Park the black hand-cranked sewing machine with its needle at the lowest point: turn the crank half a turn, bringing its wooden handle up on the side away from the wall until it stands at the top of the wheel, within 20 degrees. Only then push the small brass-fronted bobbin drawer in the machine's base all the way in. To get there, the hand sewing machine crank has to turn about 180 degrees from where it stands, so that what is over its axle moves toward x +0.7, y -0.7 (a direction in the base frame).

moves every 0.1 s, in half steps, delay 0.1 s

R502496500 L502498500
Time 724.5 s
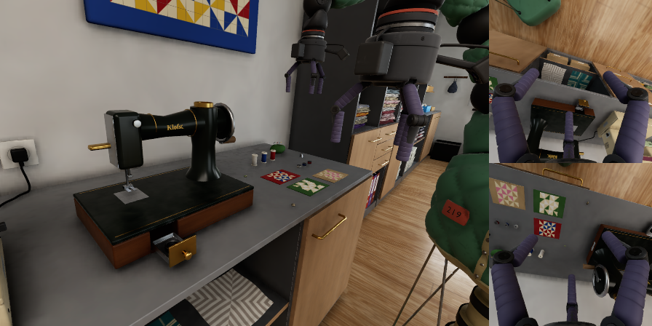C518 R543506443500600500501500400102e628420449 L545521335500600500501500400102e620422309

R496500501495500505500
R485508505488500513500
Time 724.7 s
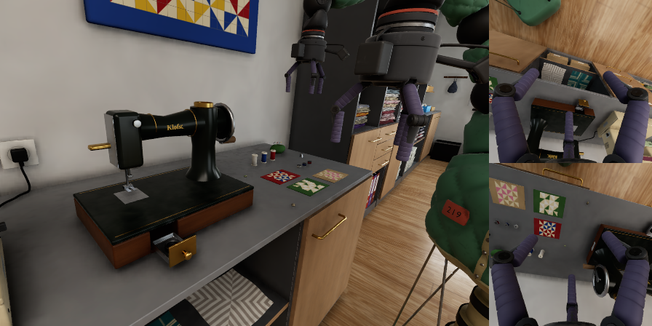C518 R543506443500600500501500400102e628420449 L545521335500600500501500400102e620422309

R470520512480500521500
R457532519473500526500
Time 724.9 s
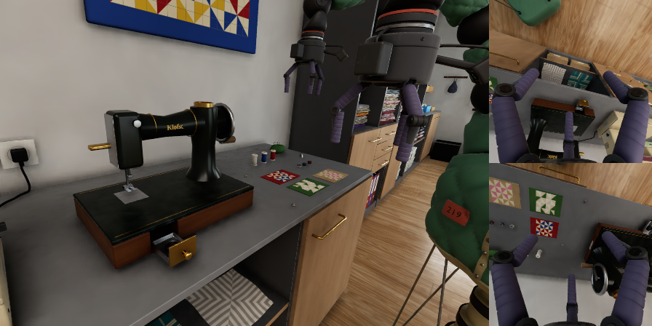C518 R542507444496600496502496400102e628420450 L545521335500600500501500400102e620422309

R450540525467500529500 L502496500
R447544528466500532497
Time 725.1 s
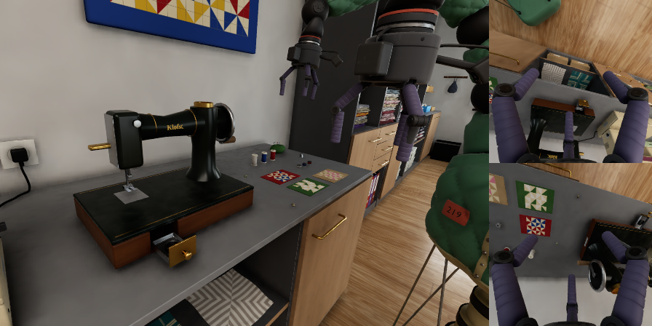C518 R538510445489599488502488401102e628421452 L545521335500600500501500400102e620422309

R447546530466500534500
R447546530466500534493
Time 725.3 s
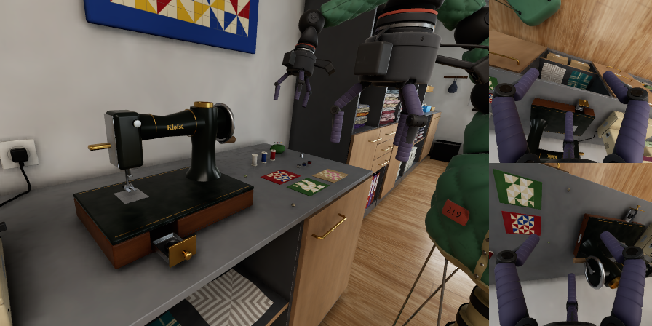C518 R533514448480595477504478403099e627423455 L545521335500600500501500400102e620422309

R449546529466502534500
R449546529466502534493
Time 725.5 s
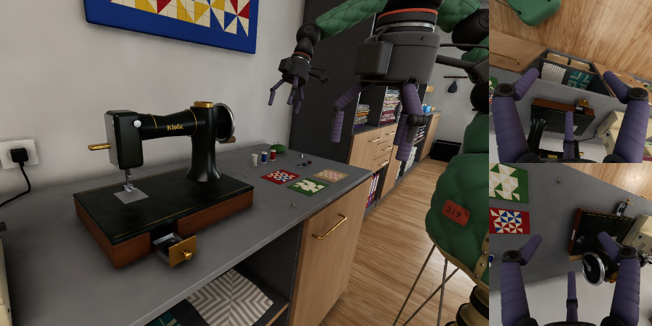C518 R530517449474592470506471405093e626426458 L545521335500600500501500400102e620422309

R449546529466502534500
R449546529467502536493
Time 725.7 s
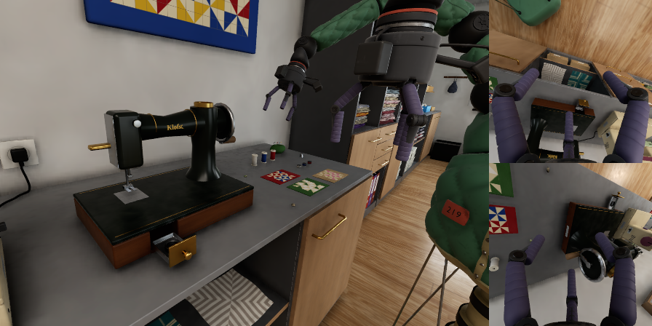C518 R524523452463584459509460409086e624430461 L545521335500600500501500400102e620422309

R449546529467502536500
R451548529468502533492
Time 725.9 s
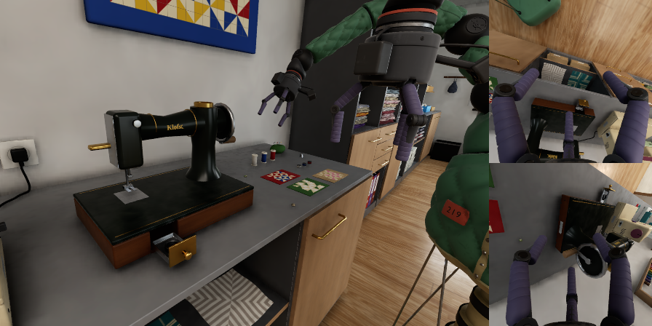C518 R519527455456575451513452413079e621434465 L545521335500600500501500400102e620422309

R449546527468500533500
R450546525466500534492
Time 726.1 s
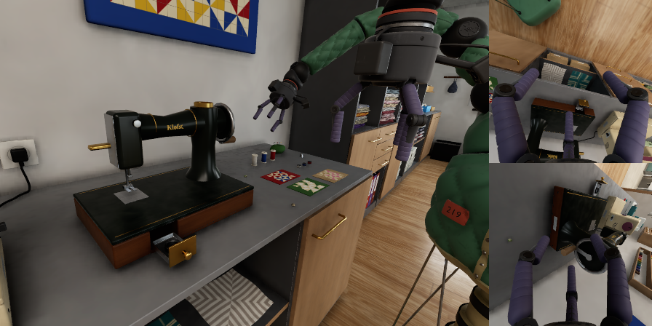C518 R516530457450568446517447417072e617441468 L545521335500600500501500400102e620422309

R448546525467500536500
R450546525466502534496
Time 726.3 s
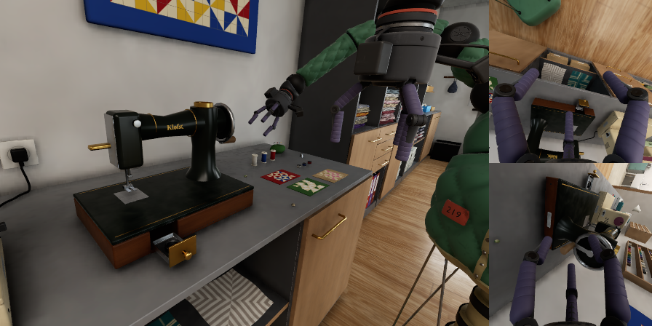C518 R510535460443555439524439424064e613448472 L545521335500600500501500400102e620422309

R450546523466502534500
R449544519466500534500
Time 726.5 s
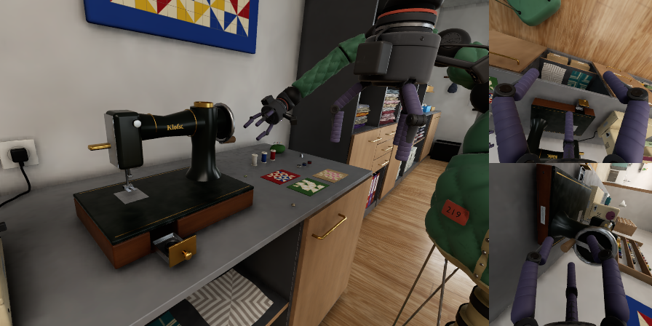C518 R507539462440546435528436429060e610458475 L545521335500600500501500400102e620422309

R448540515466500534500
R451536510466500534500
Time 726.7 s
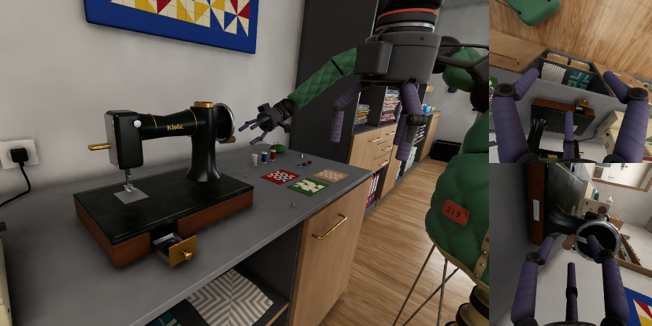C518 R501544464435530430536431437060e606469477 L545521335500600500501500400102e620422309

R459526500468502531500
R468516492471502529500
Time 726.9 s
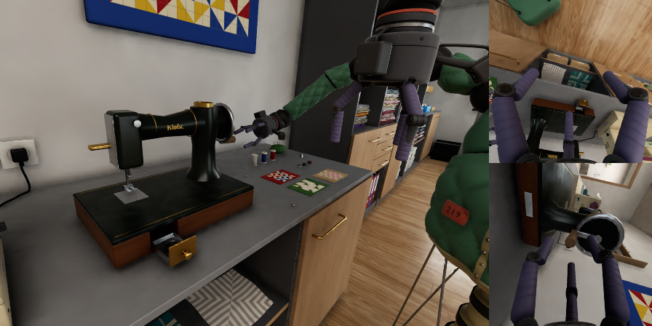C518 R498546465433520428541429442060e602481478 L545521335500600500501500400102e620422309

R480504490478502521500
hold
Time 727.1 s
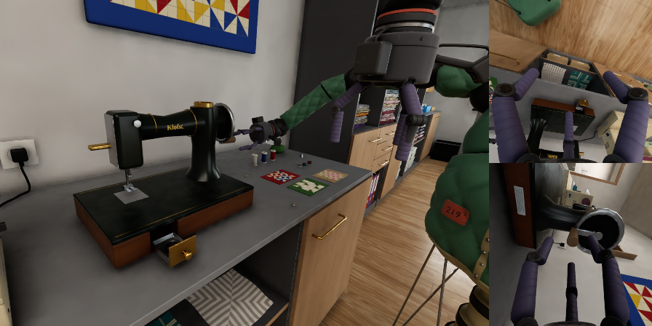C518 R494549465432506427548428450060e599491478 L545521335500600500501500400102e621422309

R499496496
R502496498498500502500
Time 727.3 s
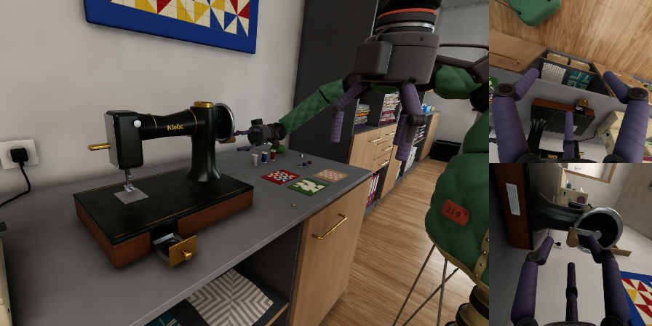C518 R493549464431501427550428452060e598495477 L545521335500600500501500400102e621422309

hold
hold
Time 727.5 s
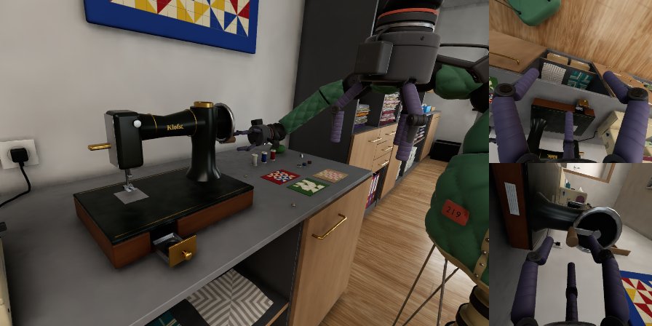C518 R493549464431500427550428452060e598496477 L545521335500600500501500400102e621422309

R490494482500500500480
R477492466500500500476
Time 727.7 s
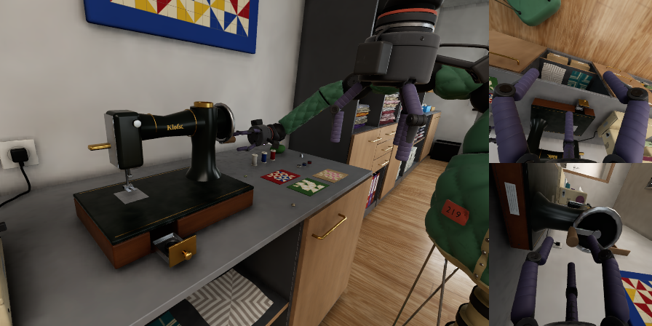C518 R493549464432500427550428453060e598496477 L545521335500600500501500400102e620422309

R466492454
R463492451500500500460
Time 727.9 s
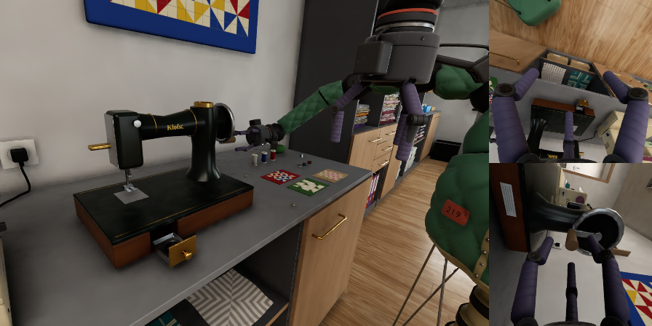C518 R490548461432500427551428453060e597496476 L545521335500600500501500400102e620422309

R466492456500500500460
R473494467500502500460
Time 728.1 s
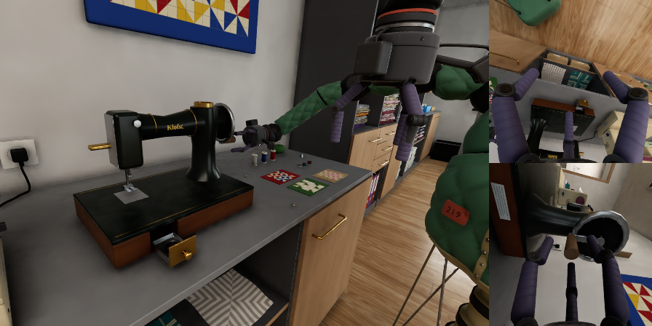C518 R487548457432500427551428453060e595497473 L545521335500600500501500400102e620422309

R485496477
R494496489500500500466
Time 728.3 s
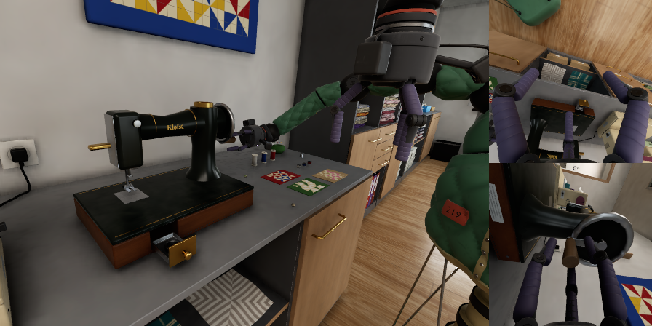C518 R484548454431500427550428453042e594498471 L545521335500600500501500400102e620422309

hold
R503496495
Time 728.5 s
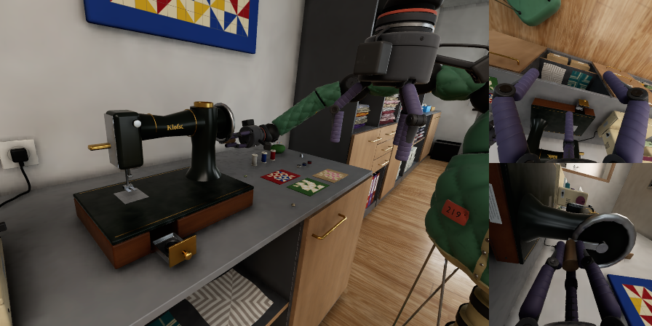C518 R484548454431500427550428453021e593498471 L545521335500600500501500400102e621422309

R509496492
R515494485
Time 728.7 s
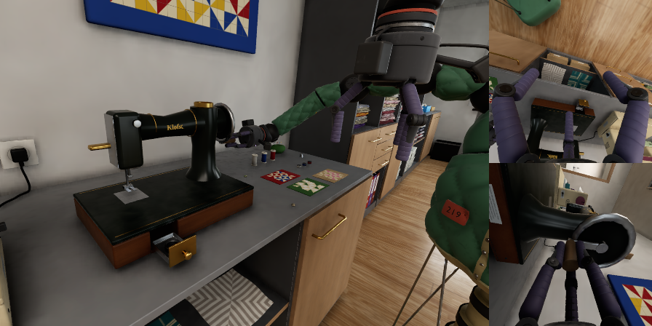C518 R484548454432500427550428453021e593498471 L545521335500600500501500400102e621422309

R529490471
R539482461
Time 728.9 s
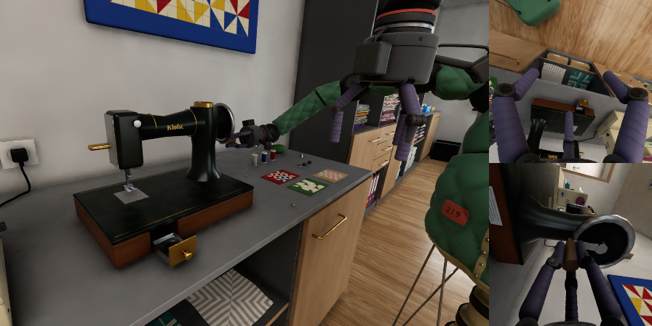C518 R484548453431500427550427453021e593497471 L545521335500600500501500400102e621422309

R546468456502500502500
R547454453
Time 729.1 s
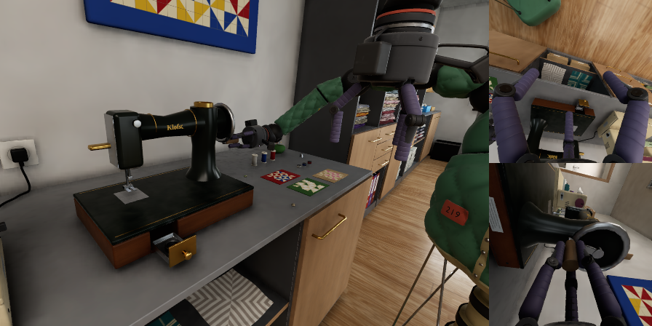C518 R487548451431500427550427453022e594493471 L545521335500600500501500400102e621422309

R540440459
R532430469
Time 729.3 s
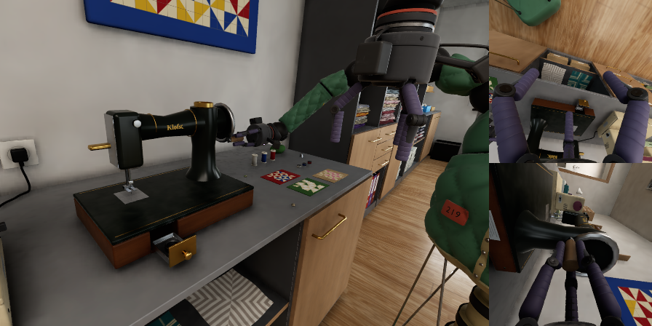C518 R492544446431500428549427453022e596486471 L545521335500600500501500400102e621422309

R522422479
R510418490
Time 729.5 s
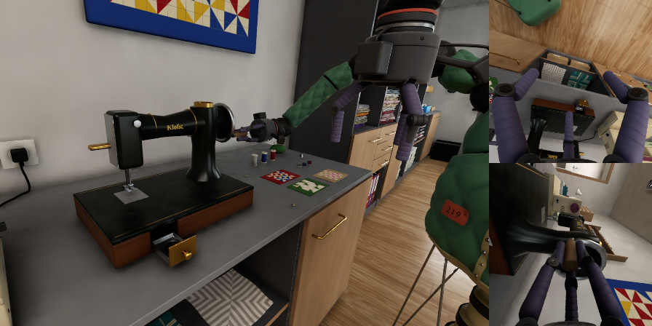C518 R494539444431500428550427452021e598480471 L545521335500600500501500400102e621422309

R498416502
R486418513
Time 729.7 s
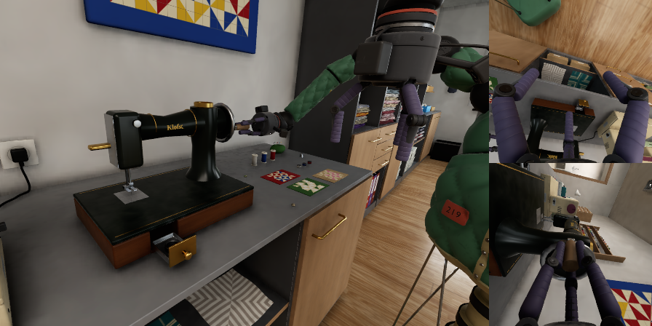C518 R495532443431500427550427453021e600474471 L545521335500600500501500400102e621422309

R476424523
R466430534
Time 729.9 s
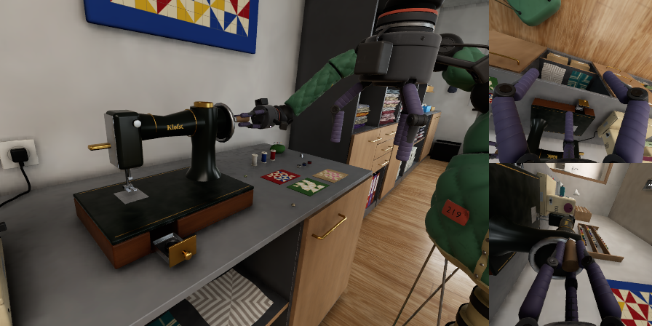C518 R495528443432500427550427453022e601470470 L545521335500600500501500400102e621422309

R458446542500500502505
R453456549
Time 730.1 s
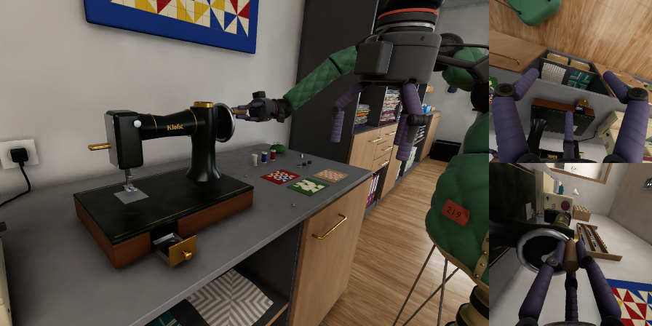C518 R491521446432500427550427453022e601468470 L545521335500600500501500400102e620422309

R456474544
R465488538
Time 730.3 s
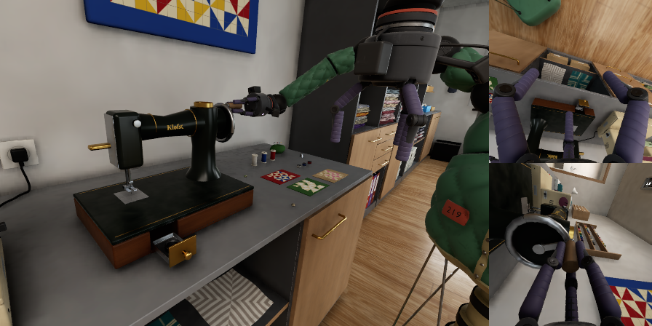C518 R487518450432500427551427453022e599470470 L545521335500600500501500400102e620422309

R479494525
R490496512
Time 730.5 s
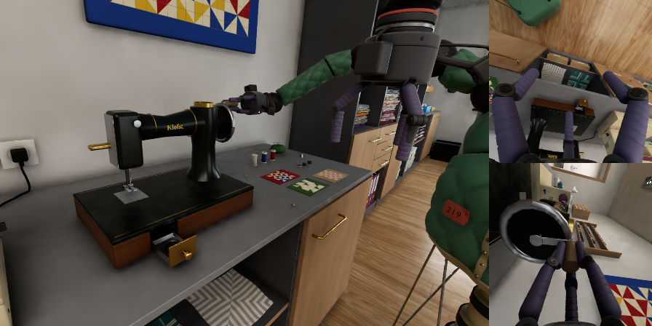C518 R484517453432500427551428453021e598473471 L545521335500600500501500400102e620422309

R499496504500502500504
hold
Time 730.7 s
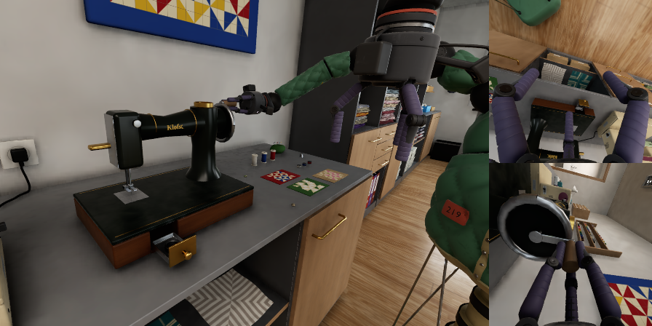C518 R483517454432500427551428453021e597475471 L545521335500600500501500400102e620422309

hold
hold
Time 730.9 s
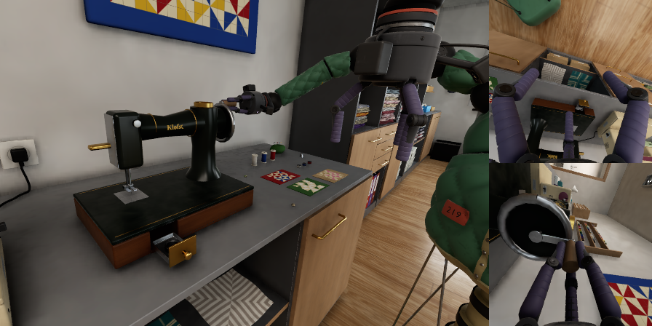C518 R483517454432500427550427453021e597475471 L545521335500600500501500400102e620422309

hold
hold
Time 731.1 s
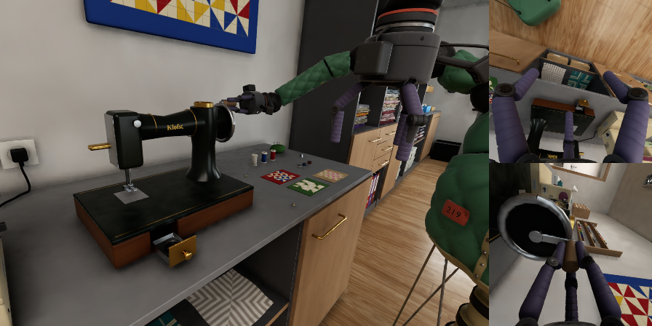C518 R483517454431500427550427453021e597475471 L545521335500600500501500400102e620422309

hold
R502496502502500502540 L485514499505494505481
R502496502502500502540 L467534499511488512462
R502496502502500502540 L440562498516480517500
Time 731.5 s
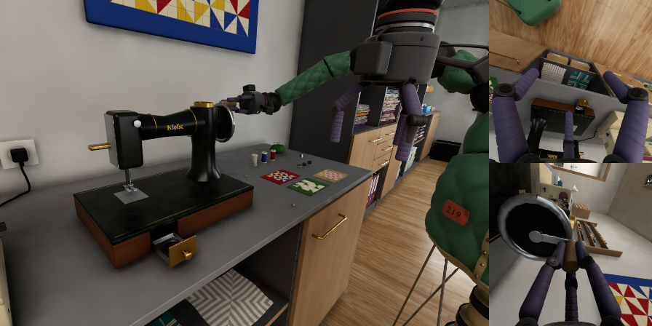C518 R483517454431500427550427453021e597475471 L545522335500600500502500400102e620422309

R502496502500500502540 L420580498519476521460
R502498500500500500540 L408592499521474522460
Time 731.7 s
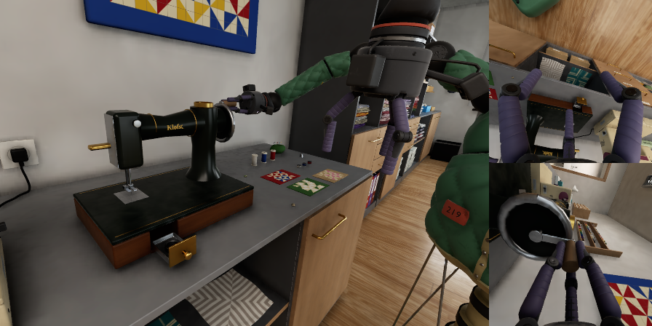C518 R483517454431500427550428453025e597474471 L540526335495600504507505400088e618425309

R504500497500500500540 L404598500521474524460
R504498497500500500540 L402598498521474524477
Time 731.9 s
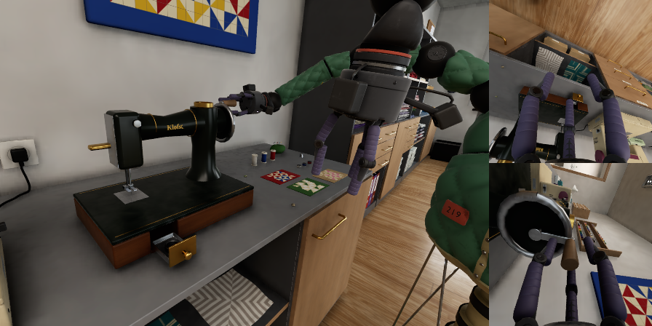C518 R483517455431500427550428453059e597475471 L532534335489599510514511402049e612429308

R506496499500500500523 L402598498521474524474
R512496508 L402598500522474526500
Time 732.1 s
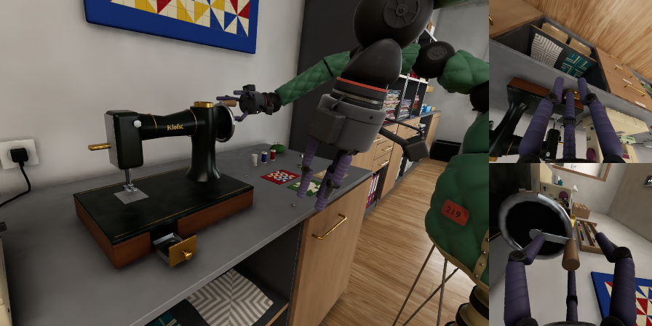C518 R483517454431500427550428452094e597475471 L524543335482597515520518404026e607435307

R523496520 L402598500522472526481
R541496538 L402596502522472526500
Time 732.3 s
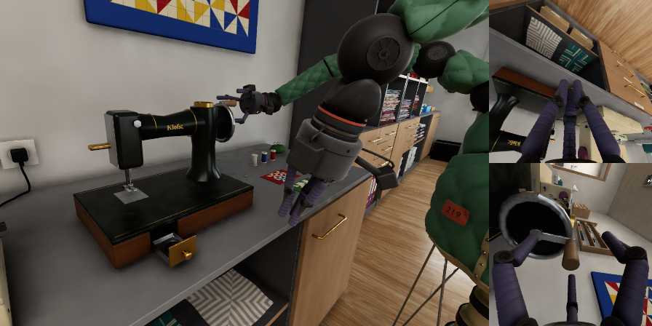C518 R484517455431500427550428453102e598474471 L515552335474595519526526407006e601442307

R556494554 L400596503521472524500
R567496564 L401596507521474524500
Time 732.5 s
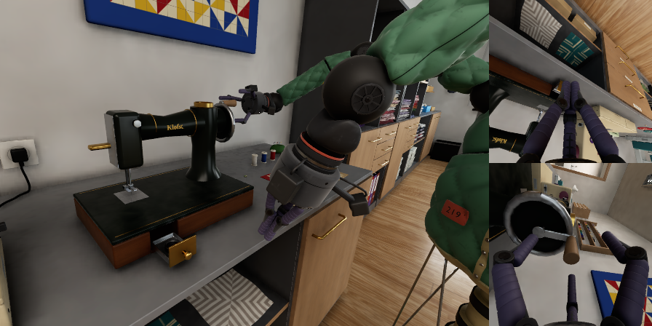C518 R486517458431500427550428452102e599474473 L507560336466591522532533411002e596450307

R569496567 L402594508522474526500
R561498557 L409586513522474526500
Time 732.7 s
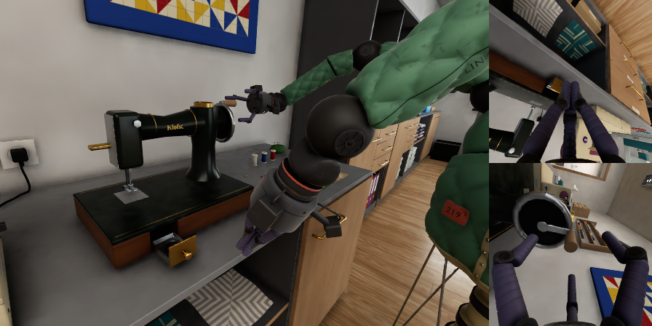C518 R491517463431500428550428452102e602472476 L498568336458587525536541416002e590459307

R548496543 L417576515519472525500
R530496524 L434558516517474523500
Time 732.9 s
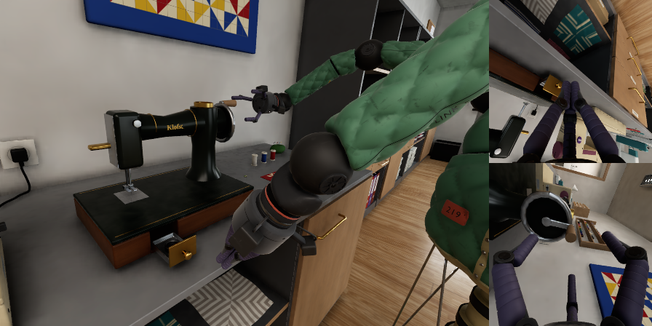C518 R497517469431500428550428452101e606471479 L490576337450583527539549422002e586469308

L450542517516478519500
L472522512511486514500
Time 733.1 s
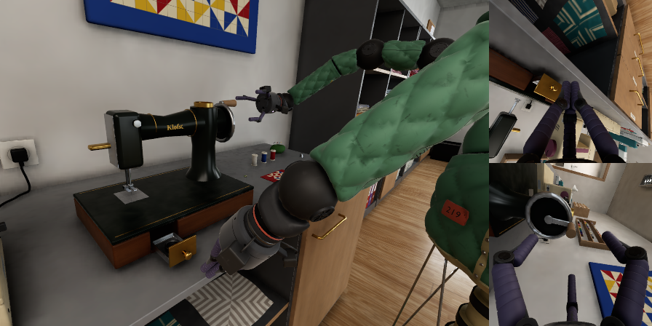C518 R500517472431500428550428452102e607470480 L484582339443578527541555428002e584478310

hold
hold
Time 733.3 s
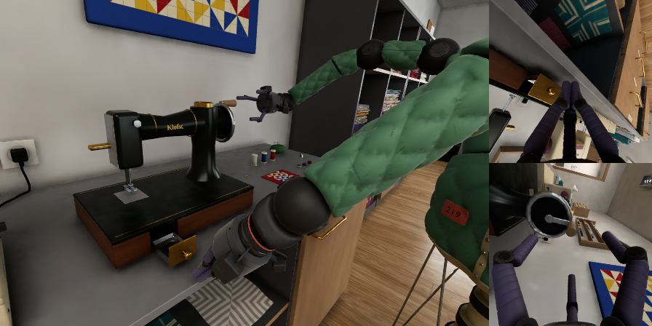C518 R500517472431500427550428453101e607470480 L480585340438574527542560432002e585484312

hold
L502496500
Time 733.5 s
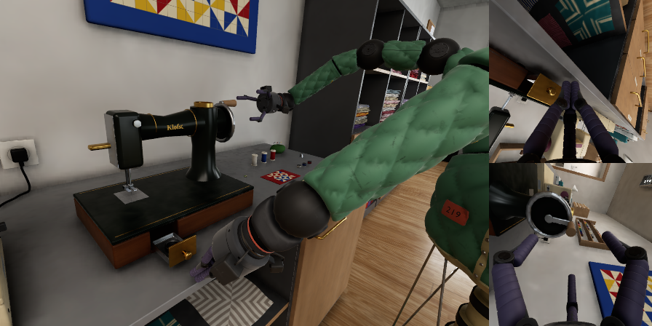C518 R500517472431500427550428453102e607470480 L480586340437573527542561433002e586486313

hold
hold
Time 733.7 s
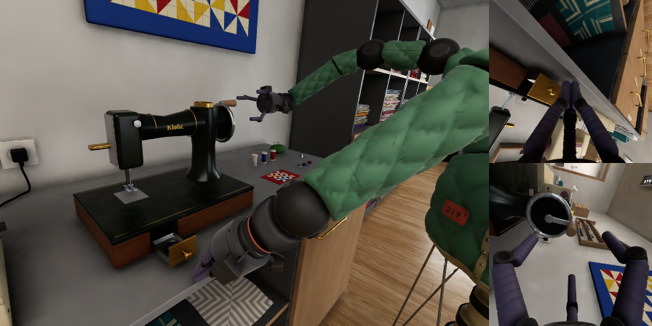C518 R500517472431500427550428453101e607470480 L479586340437573527542561433002e586486313

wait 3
R503492495 L507496496
R505490495 L507494496
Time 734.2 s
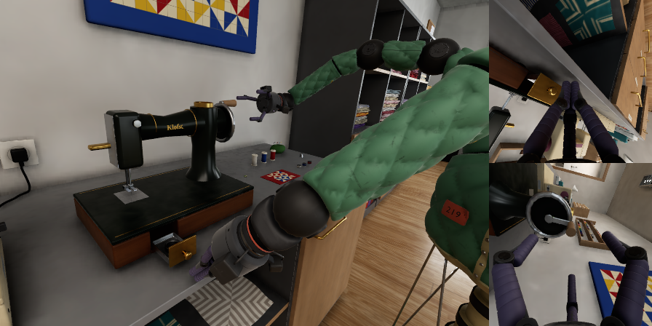C518 R500517472431500427550428453102e607470480 L479586341437573527542561433002e585486313

hold
hold
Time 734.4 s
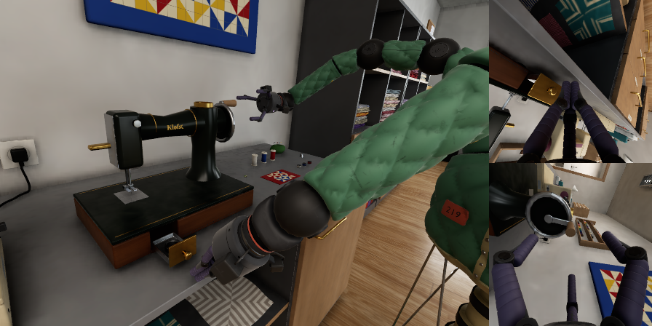C518 R500517472431500427550428453102e607470480 L480585340437573527542561433002e586485313

hold
hold
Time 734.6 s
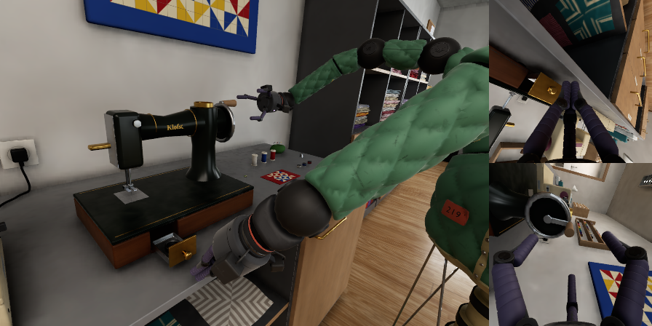C518 R500517472431500427550428453101e608469480 L480585340437573527542561433002e586485313

L495500507
L487500515
L479500525
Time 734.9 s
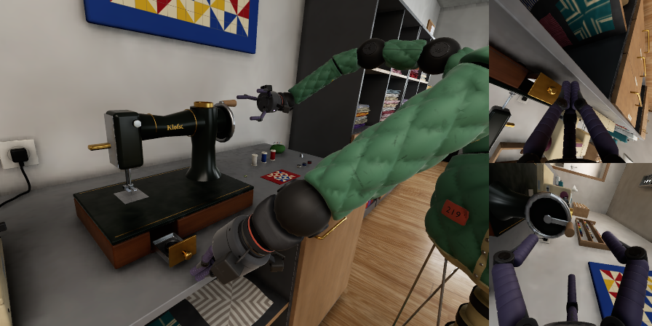C518 R500517472431500427550428453102e608469480 L480585341437573527542561433002e586485313

L473500528
L473498528
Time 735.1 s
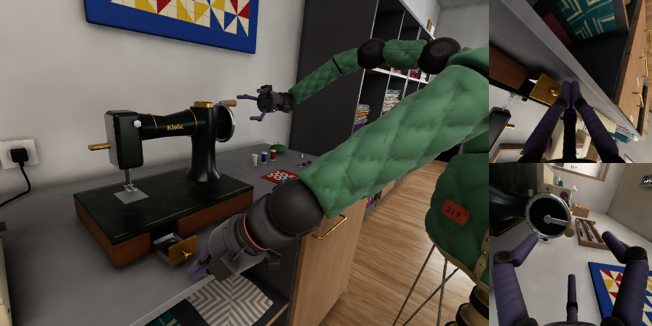C518 R500517472431500427550428453102e608469480 L478586342437573527542561433002e584486314

L475496526
L471496529
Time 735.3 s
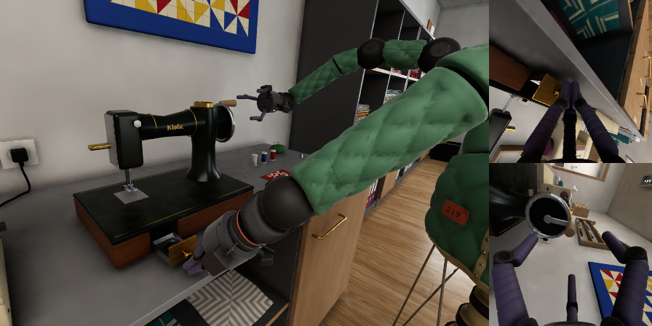C518 R500517472431500427550428453102e608469480 L475586345437573527542561433002e581487316

L465494536
L460494541
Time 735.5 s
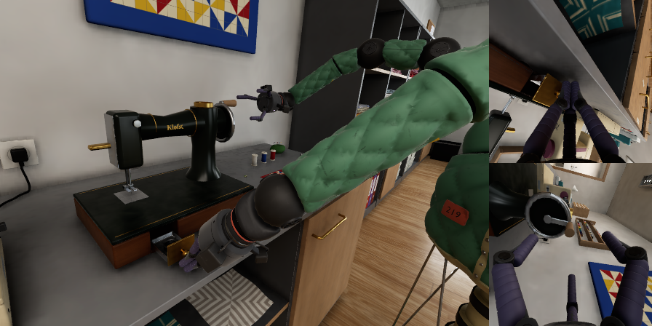C518 R500517472431500427550428453102e608469480 L472586347437573527542561433002e580488317

L460494541
R502496498 L463494538
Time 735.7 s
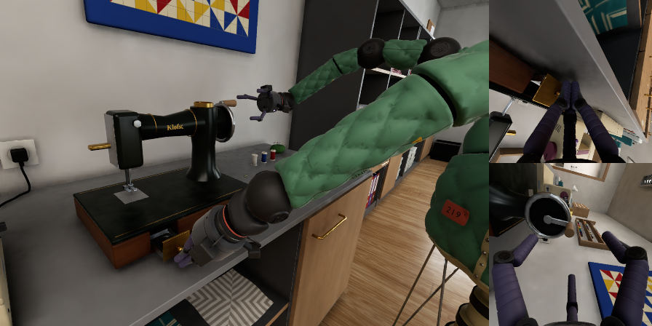C518 R500516472431500427550428453102e608469480 L470586349437573527542561433002e578491320

L468494533
L477492525
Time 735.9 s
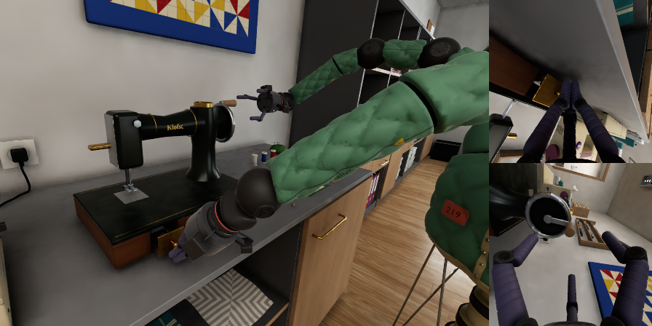C518 R500517472431500427550428453102e608469480 L465586354437573527542561433002e577495324

R504496497 L484492520
hold
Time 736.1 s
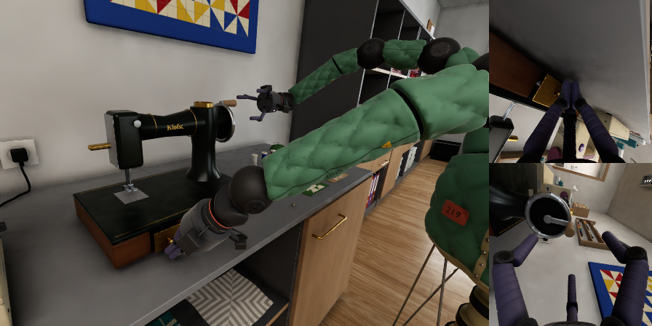C518 R500517472431500427550428453102e608469480 L463586356437573527543561433002e577498326

hold
hold
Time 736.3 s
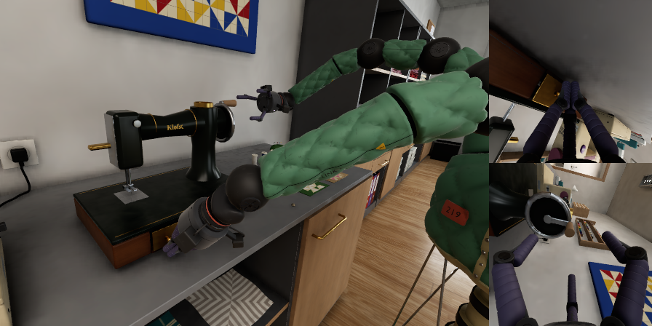C518 R500517472431500427550428453102e608469480 L462586357437573527543561433002e577500328

hold
L499490504
L497490507
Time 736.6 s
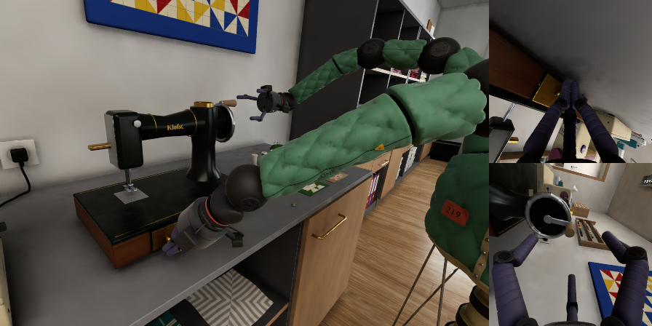C518 R500517472431500427550428453102e608469480 L462586357437573527543561433002e577500328

L497488507
hold
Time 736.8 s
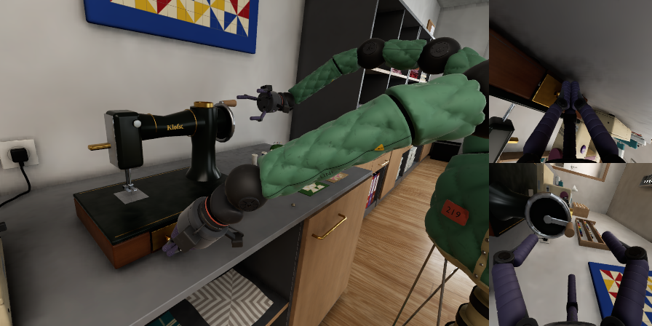C518 R500517472431500427550428453102e608469480 L462586357437573527543561433002e577501328

L499488506500500502500
hold
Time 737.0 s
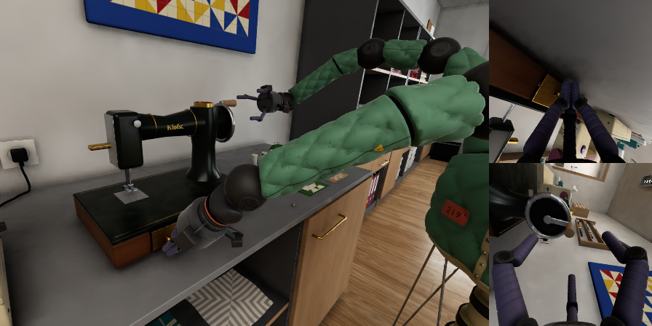C518 R500517472431500427550428453102e608469480 L461586357437573526543561433002e577501328

hold
hold
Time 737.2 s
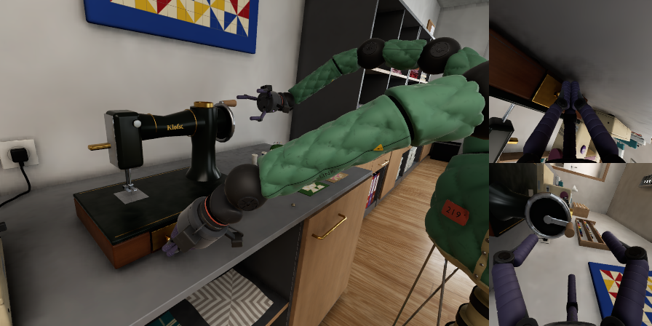C518 R500517472431500427550428453102e608469480 L461586357437573526543561433002e577501328

L512482491
L530474475500500502532
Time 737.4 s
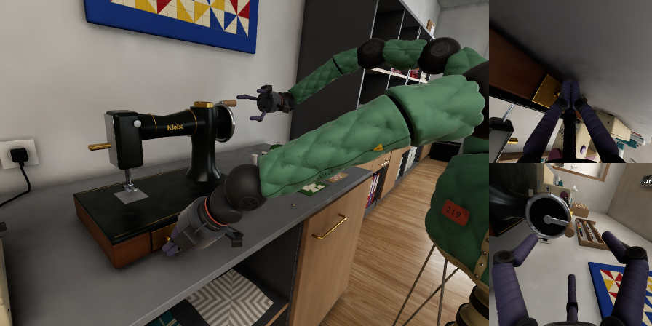C518 R500517472431500427550428453102e608469480 L461586357437573526543561433002e577501328

L548450457
L561426442500500500540
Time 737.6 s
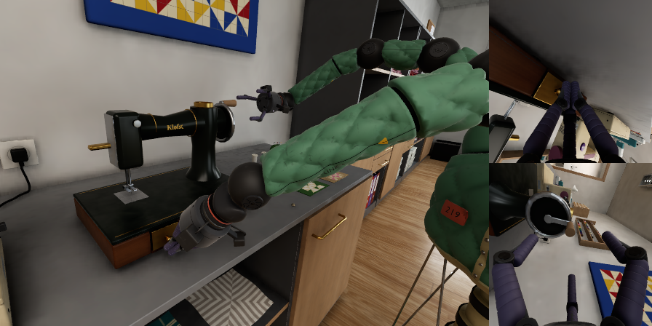C518 R500517472431500427550428453102e608469480 L464584356437573526542561433002e577497327

L559406443500502500540
R501496496 L553394450500502498540
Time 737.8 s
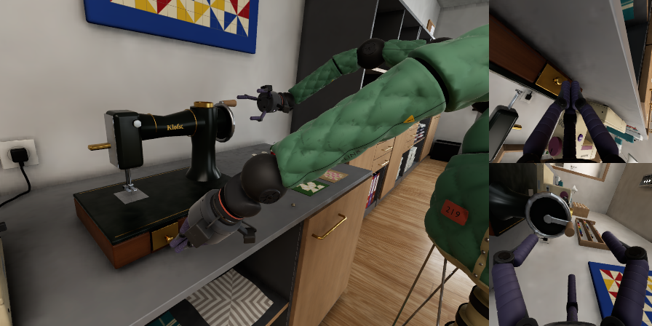C518 R500517472431500427550428453101e608469480 L469578351436573526542561433008e578487321

L541400463500500498540
L531414473502500498540
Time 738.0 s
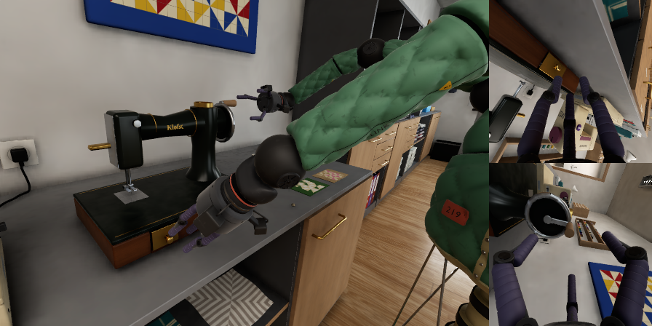C518 R500517472431500427550428453102e608469480 L473569347436573526542561433041e581476317

L519444484502500500540
L510470490502502500540
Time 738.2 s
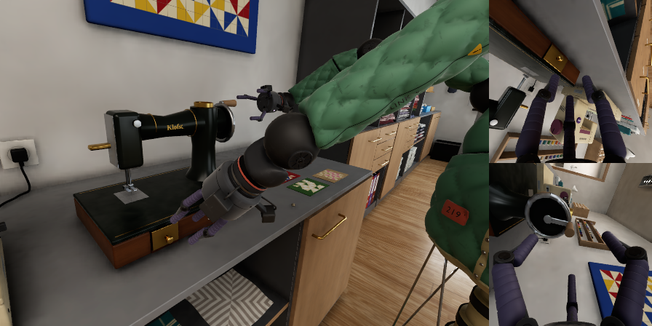C518 R500517472431500427550428453102e608470480 L475562345437573526543561433047e584468314

L505490495500500500540
L502496498500500500531
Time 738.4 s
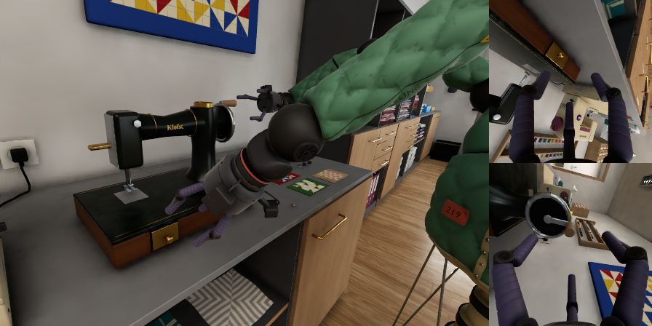C518 R500517472431500427550428453101e608470480 L476560345437573527542561433080e585465313

L502496498
hold
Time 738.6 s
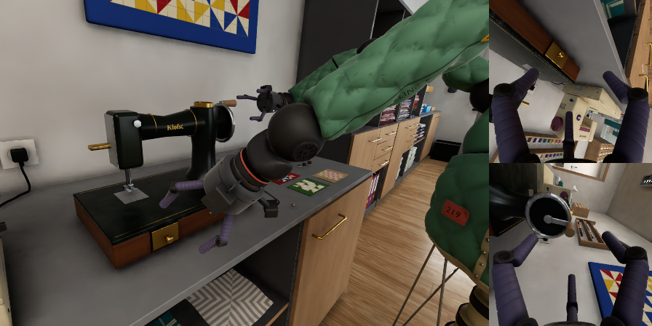C518 R500517472431500427550428453102e608470480 L475560345437573526542561433102e585465313

hold
hold
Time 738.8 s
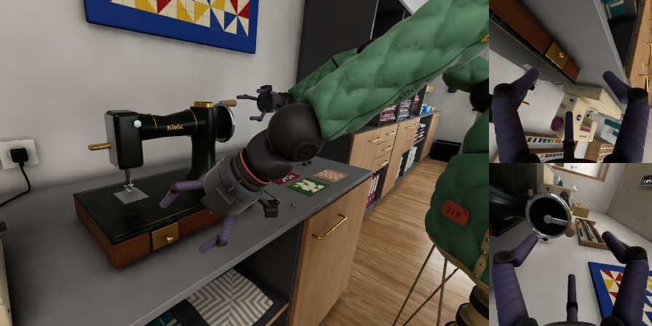C518 R500517472431500427550428453102e608469480 L476560345437573526542561433102e585465313

hold
hold
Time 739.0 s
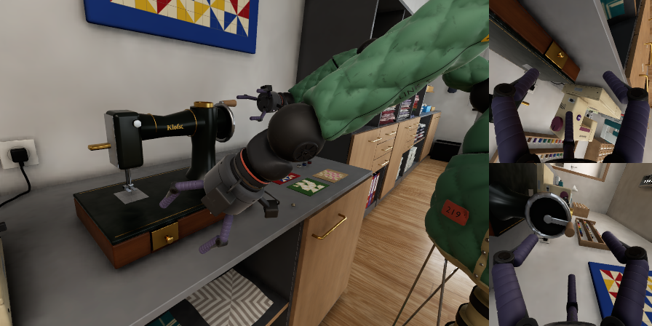C518 R500517472431500427550428453102e608469480 L476560345437573526542561433102e585465313

L502496498
hold
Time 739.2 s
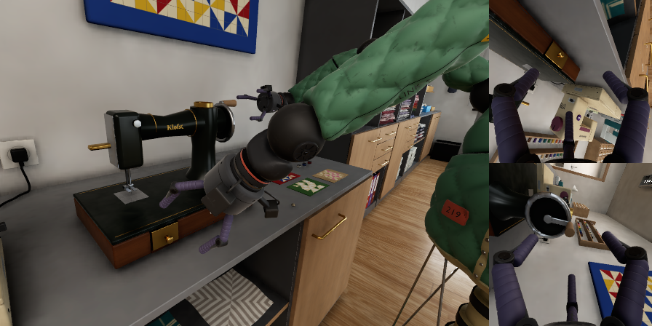C518 R500517472431500427550428453102e608469480 L476560345437573526542561433102e585465313

hold
hold
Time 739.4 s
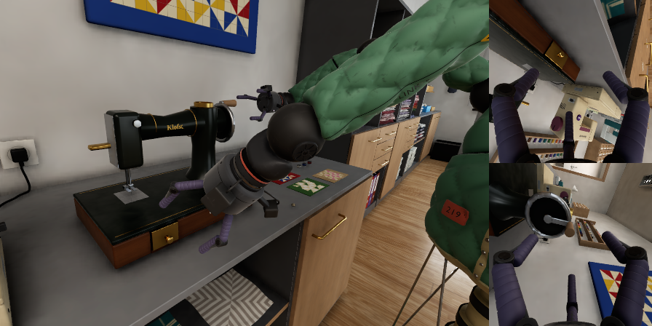C518 R500517472431500427550428453102e608469480 L475560345437573526542561433102e585465313

hold
hold
hold
hold
L502496498
done
